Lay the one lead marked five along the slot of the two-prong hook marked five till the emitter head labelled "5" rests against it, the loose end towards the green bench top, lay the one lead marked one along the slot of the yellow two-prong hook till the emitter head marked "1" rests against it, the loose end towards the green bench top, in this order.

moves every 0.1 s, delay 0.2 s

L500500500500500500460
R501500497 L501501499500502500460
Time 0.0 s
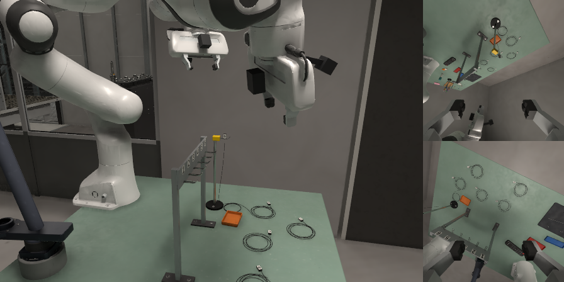C517 R532527391514597520521517404080e423461320 L495513497520588457587504550080e388480451

R504500493 L502504498500506500460
R508500485 L503507496499511499460
R512500477 L504510494499515499468
R516500470 L505512494499517500500
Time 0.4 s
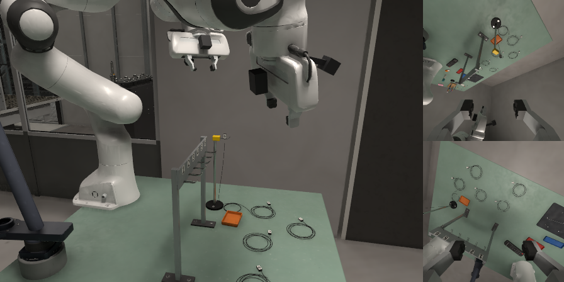C517 R535527387514597520521517404080e424461319 L496516496516588454592503539034e389478453

R517500468 L506512494499518500500
R516500469 L506512493498519499500
R516500471 L506512493498519499500
R513500477 L506512494499518500500
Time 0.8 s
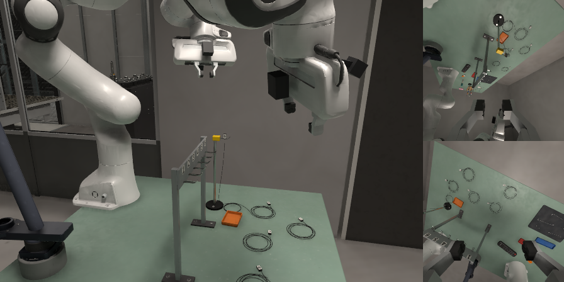C517 R542527373514597521521517404080e424461318 L499521493503586450599503511024e392472462

R508500484 L506512494499518500500
R504500492 L505512494499519500500e515490514
R502500497 L505512494498519500500
L506511493498518500500
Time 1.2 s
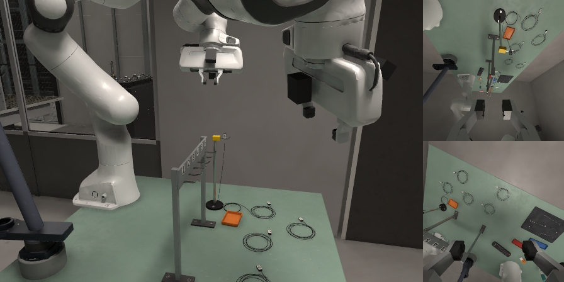C517 R545527367514597521521517404080e425461318 L501526491490586450599503485024e398467469

L505513494499518500500
L505512494499518500500
L506512494499518501500
L506512494499518501500
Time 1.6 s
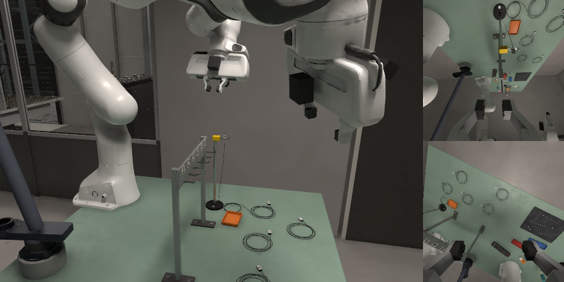C517 R545527367514597520521517404080e425461318 L503531488476585452591502458024e405463476

L506512494498519501500
L506512494498519500500
L505512494499518500500
L505512494499518501500
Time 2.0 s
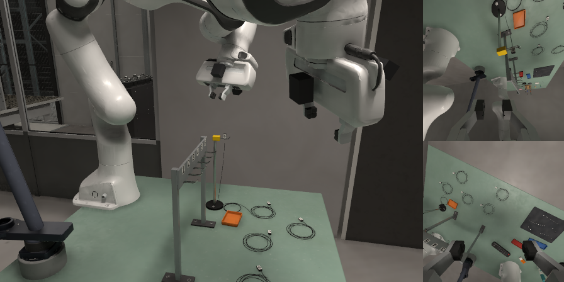C517 R545527367514597520521517404080e425461318 L506537485461583461572501431024e414461482

L506513494499518501500
L506512495499518501500
L506511495499519501500
L506512494500519501500
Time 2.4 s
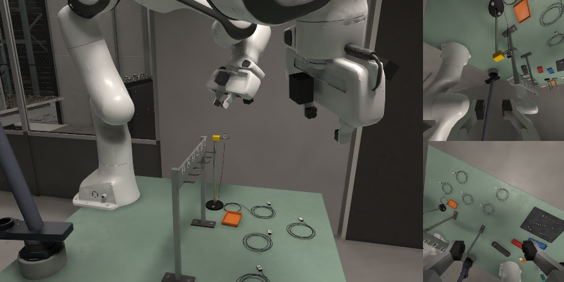C517 R545527367514597520521517404080e425461318 L508542483451582470553501415024e422460487

L506513494500518501500
L506512494499518501500
L506512495499518501500
L506512495500519501500
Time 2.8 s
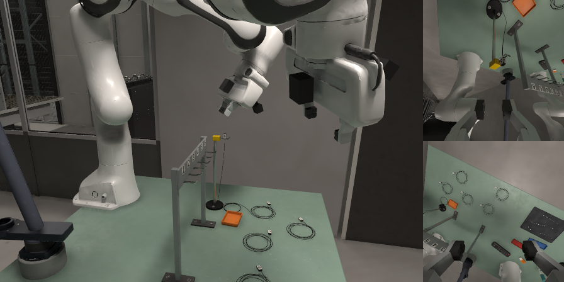C517 R545527367514597520521517404080e425461318 L511547480443581485526500404024e431460490

L506512495500519501500
L506512495500518501500
L506512494500518502500
L506510495500515501500
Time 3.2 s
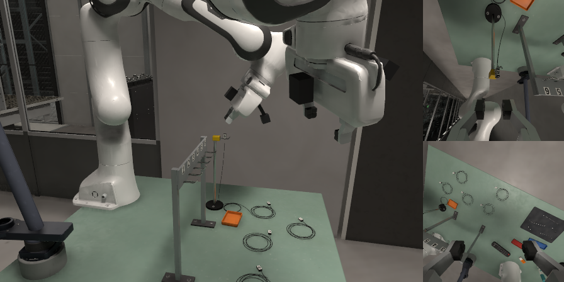C517 R545527367514597520521517404080e425461318 L514552478440580502497500400024e438461492

L504507497500511500500
L502504499500506500500
hold
L500500500
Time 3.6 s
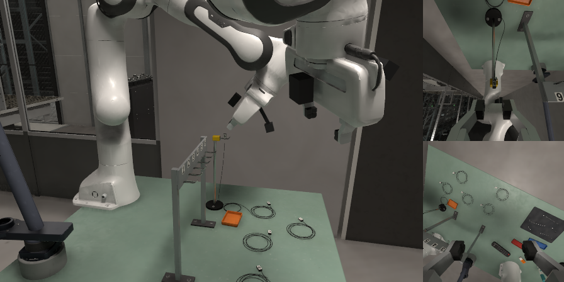C517 R545527367514597520521517404080e425461318 L516556477440579512480500402024e442462492

hold
L500500500500500500497
L498502500500500500497
L495506501
L493509501
L491511501
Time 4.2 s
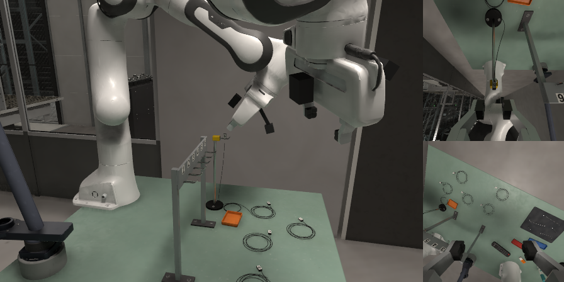C517 R545527367514597520521517404080e425461318 L515556477440579512480500402021e442462492

L491511501
L492510501500501500500
L495506501
hold
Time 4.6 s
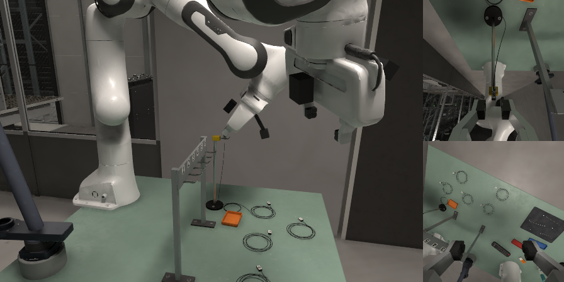C517 R545527367514597520521517404080e425461318 L511561477439579512480500402021e441462491

L500500500
L500500500500500500479
hold
L500500500
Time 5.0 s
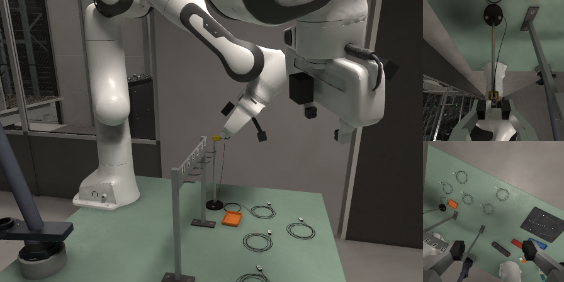C517 R545527367514597520521517404080e425461318 L511562477440579513479500402021e440462491

hold
hold
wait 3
L502495499
L505490499
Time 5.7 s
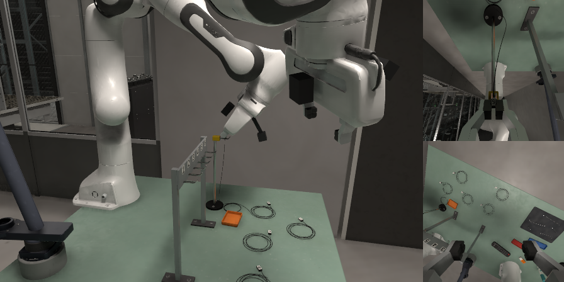C517 R545527367514597520521517404080e425461318 L511562477440579513479500402005e440462491

L514489497
L522492494
L522492488
L517489480
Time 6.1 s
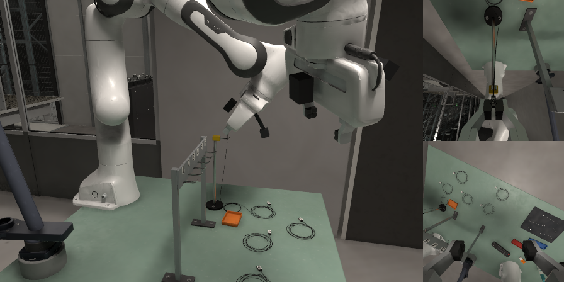C517 R545527367514597520521517404080e425461318 L516558476440579513479500402005e444463492

L505485469
L494481460500501500500
L488478455
L486478454
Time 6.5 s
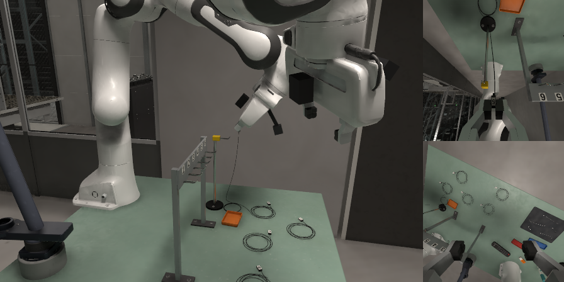C517 R545527367514597520521517404080e425461318 L519553465440579513479500402005e447464491

L485482454
L484490454
L484507462
L484523472500501501500
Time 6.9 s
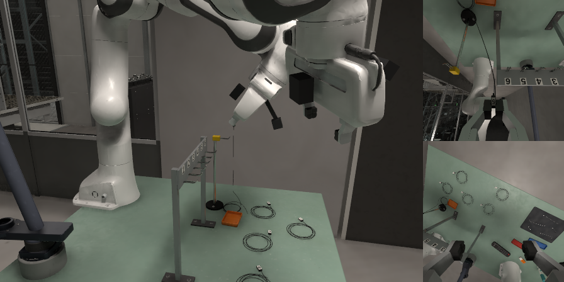C517 R545527367514597520521517404080e426461318 L513544445440579514478500402005e445464487

L486532483
L488533490
L493525496
L496516499e503501503
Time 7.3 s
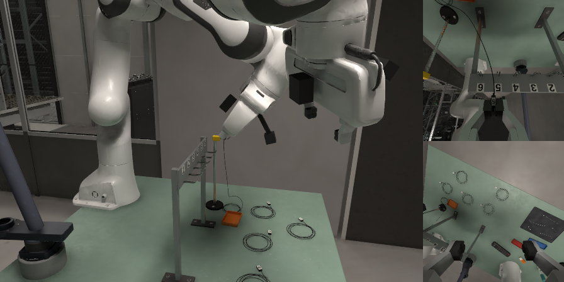C517 R545527367514597520521517404080e425461318 L506554434439578515477501403005e448465486

L499507500
hold
L500500500
hold
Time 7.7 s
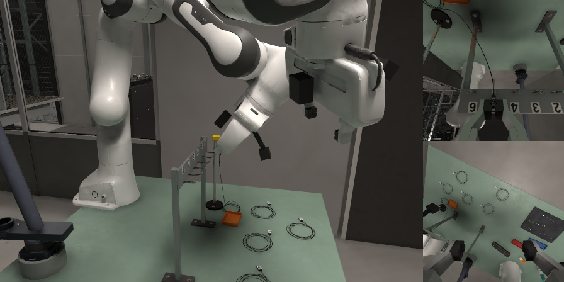C517 R545527367514597520521517404080e425461318 L505560433440579514477500403005e449465487

L499500500
L495500501
L491501502
L488500503
L486500503
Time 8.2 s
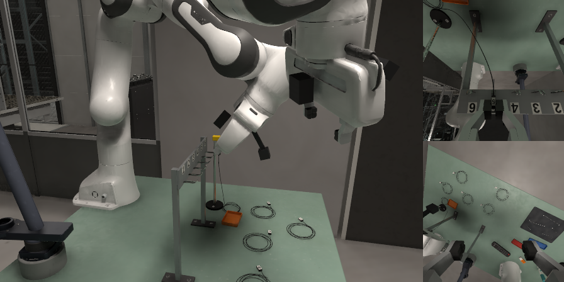C517 R545527367514597520521517404080e425461318 L503560434440579514477500403005e447464486

L489502502
L492505502
L496505501
L499504500
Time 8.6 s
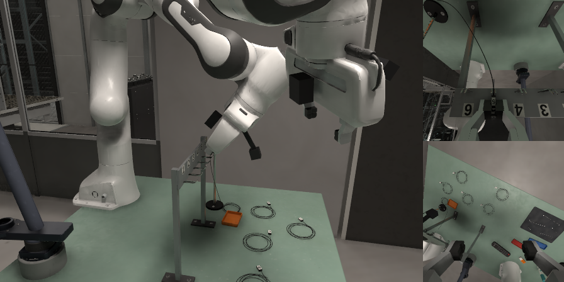C517 R545527367514597520521517404080e426461318 L498561435440579514477500403005e442463485

hold
hold
L500501500500500499514
hold
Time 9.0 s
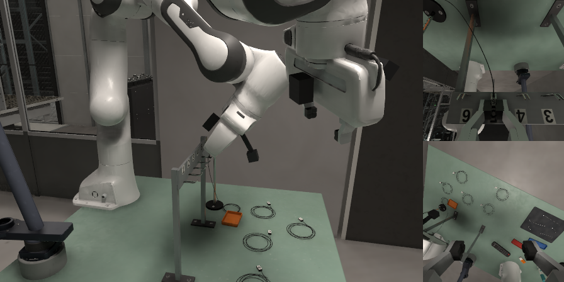C517 R545527367514597520521517404080e425461318 L497562435440579514477500403005e442463485

hold
hold
hold
hold
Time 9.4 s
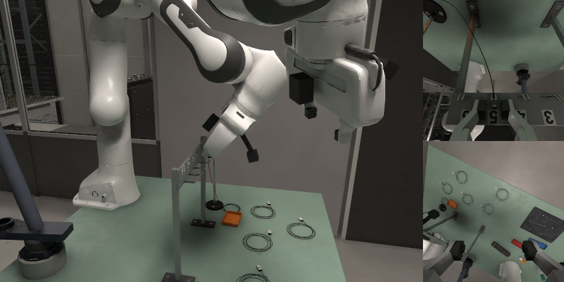C517 R545527367514597520521517404080e425461318 L497562435440579514477500403019e442463485

hold
hold
L505496499
L511493498
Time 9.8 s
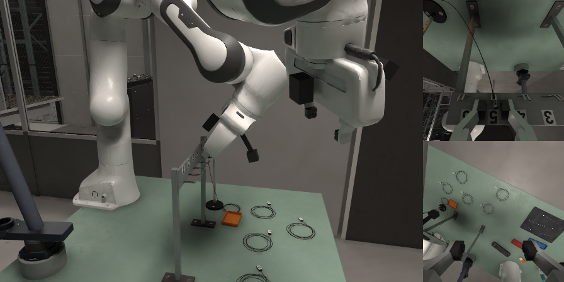C517 R545527367514597520521517404080e425461318 L497562435440579514477500403019e442463485

L519489497
L526488498499501500505
L531493502498505496500
L532500506498510491500
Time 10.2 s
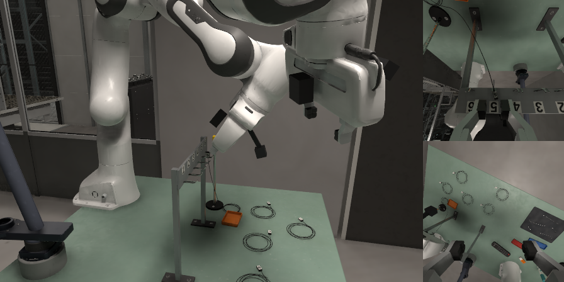C517 R545527367514597520521517404080e425461318 L505558434441579514477500403019e447464486

L532505509497513489500
L533508512496513488500
L533510514495513488500
L532510514494514488500
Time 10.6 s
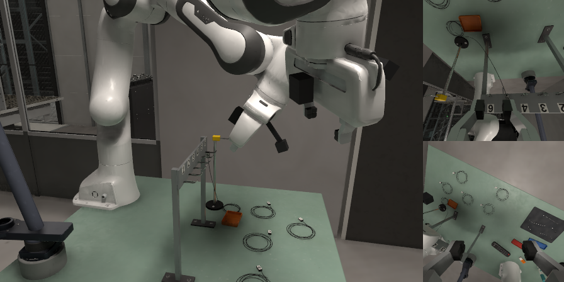C517 R545527367514597520521517404080e425461318 L520559438456588519461500408024e451466487

L532510513493513487500
L532510512493513487500
L531513512493513488500
L530515512492513489500
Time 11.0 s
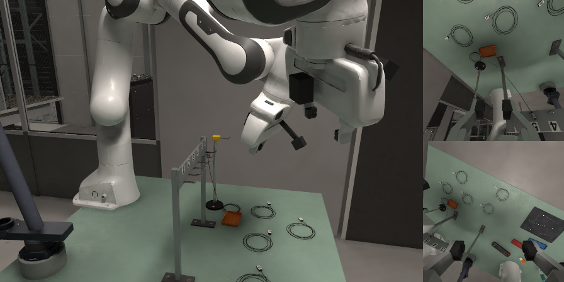C517 R545527367514597520521517404080e425461318 L534564443475595517443499418024e451466489

L527516511491514489500
L525518510491514489500
L524520509490513490500
L523521509490513491500e514506514
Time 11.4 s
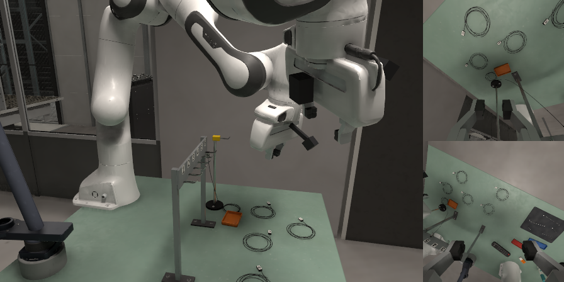C517 R545527367514597520521517404080e425461318 L546571447493599507427500432024e454467492

L522523509489513491500
L520524507489513492500
L519526507488513493500
L518527506488513493500
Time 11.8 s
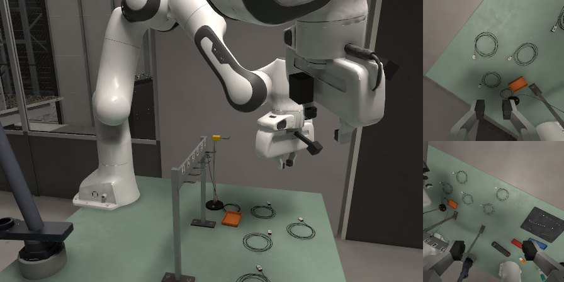C517 R545527367514597520521517404080e425461318 L556580451504600492415500448024e461470498

L517528506488513493500
L515529505487513494500
L514530506487513495500
L514531505487513496500
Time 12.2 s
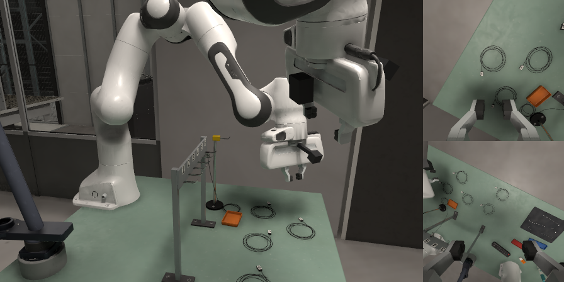C517 R545527367514597520521517404080e425461318 L563592453509596473406500467024e472479509

L513531504487512497500
L511529504487511497500
L509522503490509498500
L506515502494506499500
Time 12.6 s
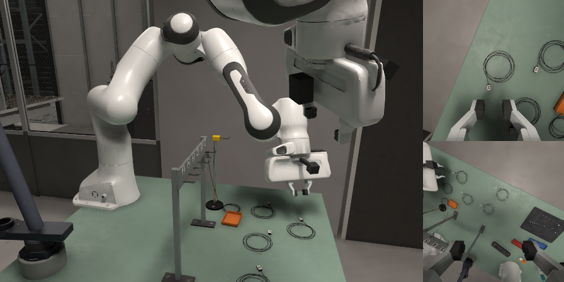C517 R545527367514597520521517404080e425461318 L569605455506589454401500486024e482495523

L502506500497502499500
L500502501
hold
hold
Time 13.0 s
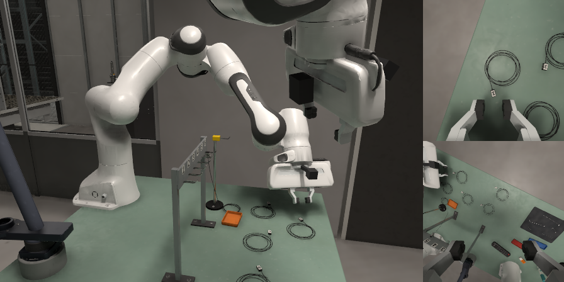C517 R545527367514597520521517404080e425461318 L571609456505586449400500491024e484501528

L500505500
L500510500
L499518500
L500522500
L500521499
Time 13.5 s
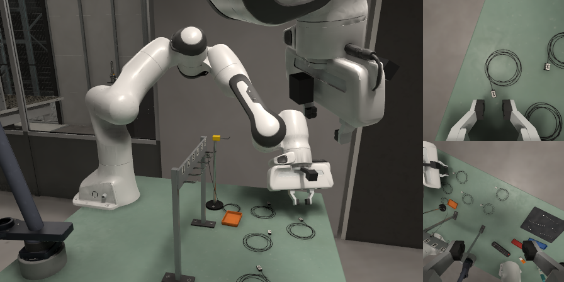C517 R545527367514597520521517404080e425461318 L571612456505586449400500491024e485504527

L500516499
L500512500
L500509500
L500505500
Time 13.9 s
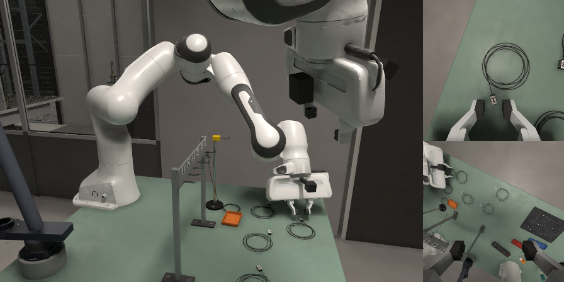C517 R545527367514597520521517404080e425461318 L571620456505586449400500491024e488509527

L500503500
hold
hold
L500500500500500500476
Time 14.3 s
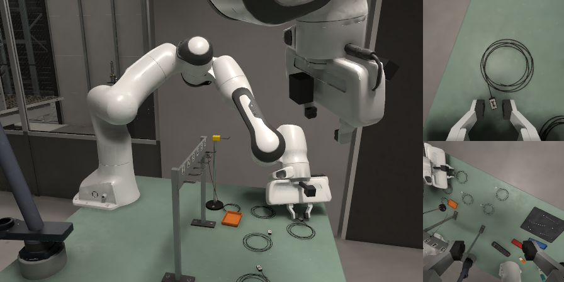C517 R545527367514597520521517404080e425461318 L571623455505586449400500491024e489510527

hold
hold
hold
hold
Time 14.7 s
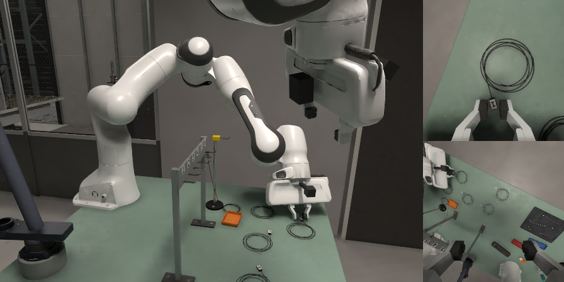C517 R545527367514597520521517404080e425461318 L571623455505586449400500491008e489510527

hold
L500494500
L500487500
L499478501501499500500
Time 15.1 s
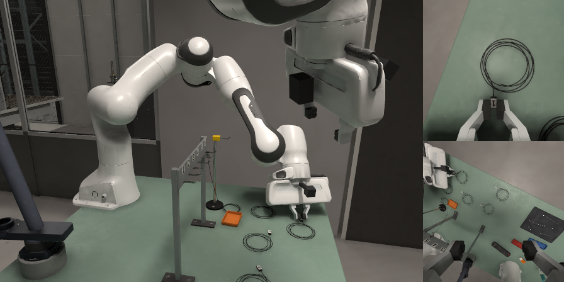C517 R545527367514597520521517404080e425461318 L571623455505586449400500491008e488510527

L496471502503497501500
L493463504508494502500
L490458505512491502500
L488455506514489503500
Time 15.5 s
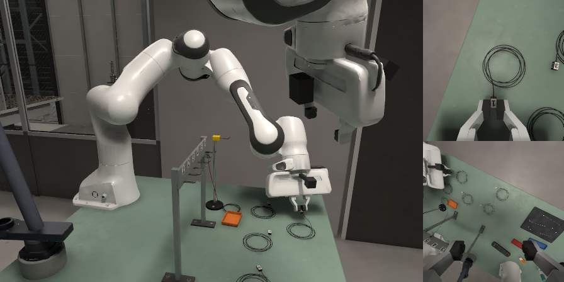C517 R545527367514597520521517404080e425461318 L569612456506587452401500487008e483498524

L487454506515489504500
L487453507515489505500
L486453507514490505500
L486453507514490506500
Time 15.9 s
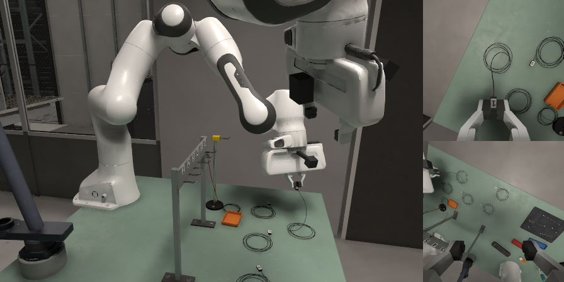C517 R545527367514597520521517404080e426461318 L563590459509596475405500468008e469477510

L486453506514489507500
L486452506514489507500
L486452506513489508500
L486452506513489509500
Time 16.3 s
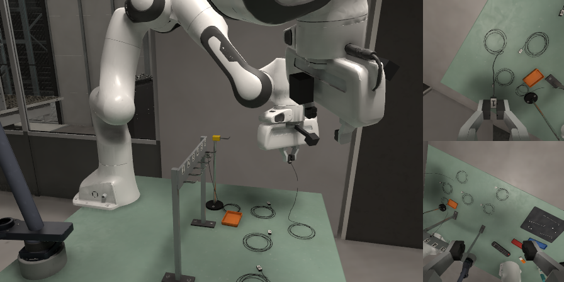C517 R545527367514597520521517404080e426461318 L558572462504600493411500454008e454467498

L486453507513488509500
L486453507512488510500
L486454506512489511500
L485459506512489511500
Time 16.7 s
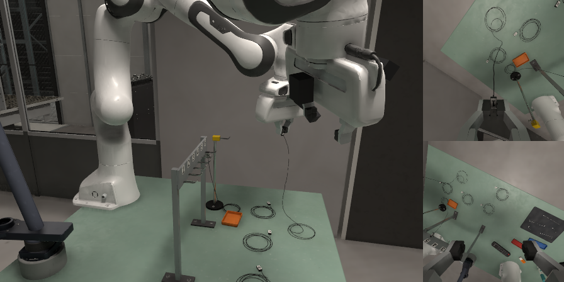C517 R545527367514597520521517404080e426461318 L552551465492599511421500439008e446464493

L485466506511489511500
L484475507510489512500
L484482507510489513500
L483490506510489513500
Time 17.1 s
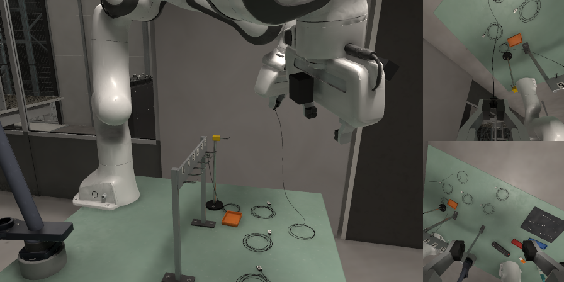C517 R545527367514597520521517404080e425461318 L545535467475594524432501427008e447464492

L483498507509488514500
L482507506508488514500
L482515506507488514500e521510510
L481524506507489514500
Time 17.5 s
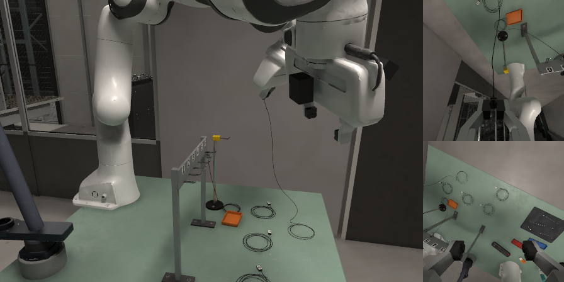C517 R545527367514597520521517404080e425461318 L537531470454583530446500416008e454467494

L481531507506489515500
L481537506505489515500
L481540505505489514500
L482539504504490512500
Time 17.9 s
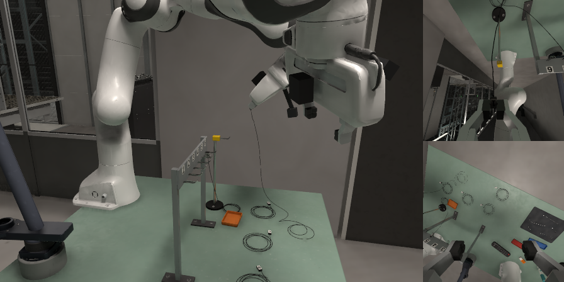C517 R545527367514597520521517404080e425461318 L528545473430566527464500407008e463471498

L485533504503491510500
L489523504501494507500
L493514502500497505500
L497506500500498502500
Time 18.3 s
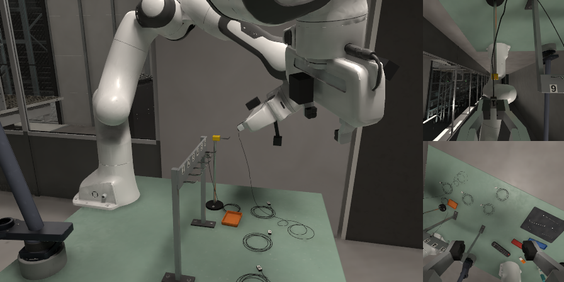C517 R545527367514597520521517404080e425461318 L522558475418554521475500403008e469476501

L500502500
hold
hold
hold
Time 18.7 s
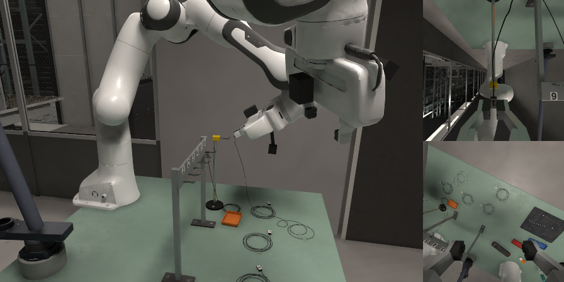C517 R545527367514597520521517404080e425461318 L520561475416552519478500403008e470477501

L496500501
L491500502
L488500503
L487500503
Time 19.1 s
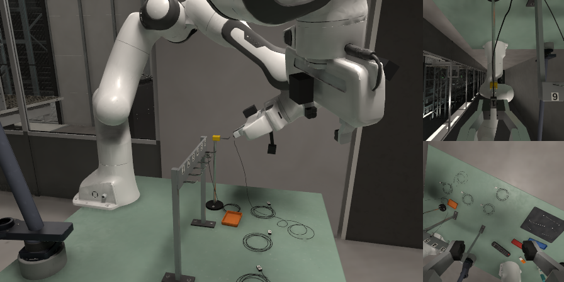C517 R545527367514597520521517404080e425461318 L518561476416552519477500403008e469476501

L487500503
L488501503
L491503502
L495504501
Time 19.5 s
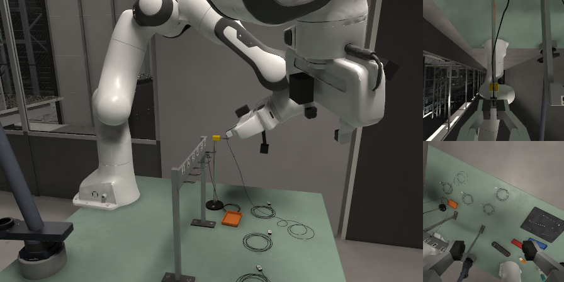C517 R545527367514597520521517404080e426461318 L513561477416552519477500403008e464472500

L498504500
L499503500
L500502500
hold
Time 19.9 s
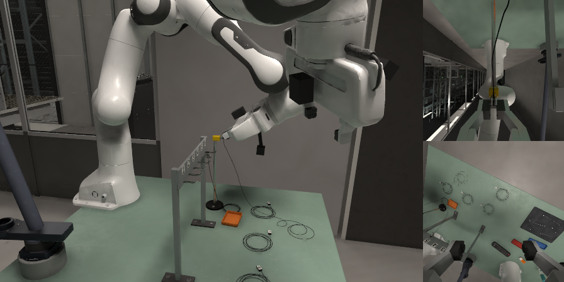C517 R545527367514597520521517404080e425461318 L511563477416551519478500403008e464472500

hold
L500501500500500500518
hold
hold
hold
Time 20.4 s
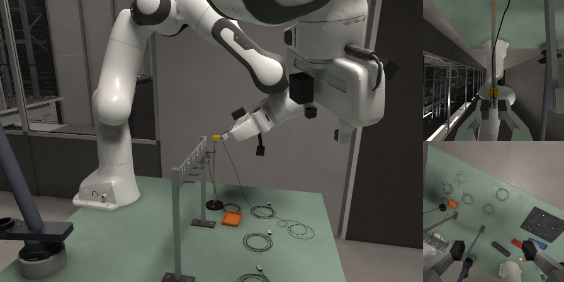C517 R545527367514597520521517404080e425461318 L512563477416551519478500403026e464472500

L501499500
L504496499
L508492498
L513487497
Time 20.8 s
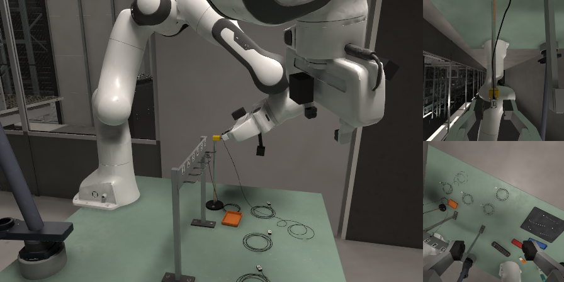C517 R545527367514597520521517404080e425461318 L513562477416552519478500403026e464472500

L519484496
L526481494
L531480493
L531482493
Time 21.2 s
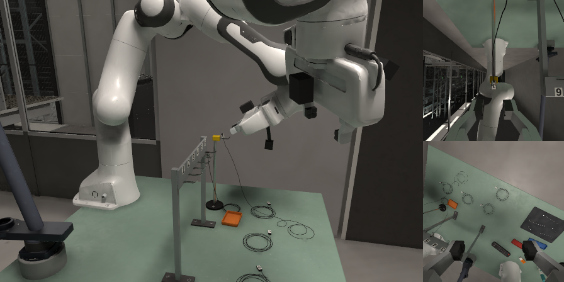C517 R545527367514597520521517404080e425461318 L521555475417552519478500403026e468475500

L527486494e522519501
L519490496
L512494498
L505497498
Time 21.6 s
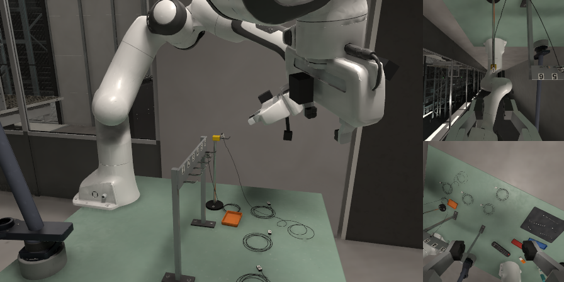C517 R545527367514597520521517404080e425461318 L533548472417552519478500403026e477482500

hold
L500500500
hold
L500500500
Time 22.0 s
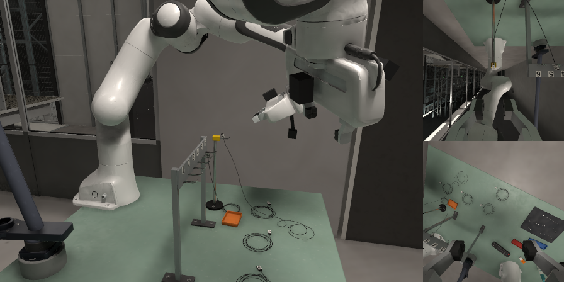C517 R545527367514597520521517404080e425461318 L533548472416552519478500403026e478484500

hold
hold
hold
hold
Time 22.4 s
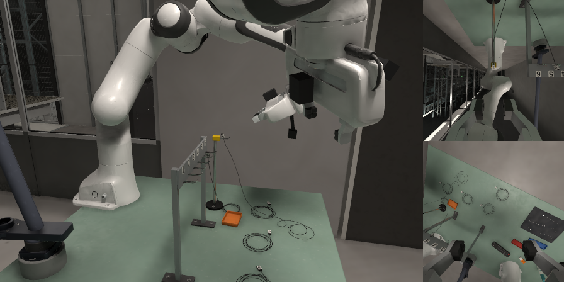C517 R545527367514597520521517404080e425461318 L533548472416551519478500403026e478484500

hold
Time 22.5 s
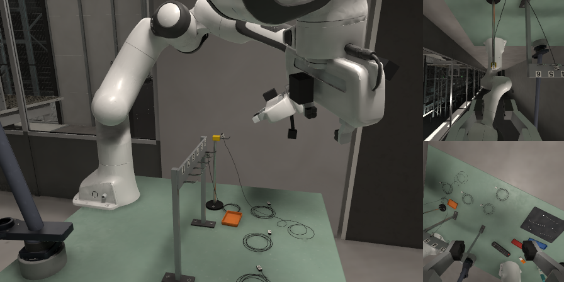C517 R545527367514597520521517404080e425461318 L533548472416551519478500403026e478484500

hold
hold
hold
hold
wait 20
done
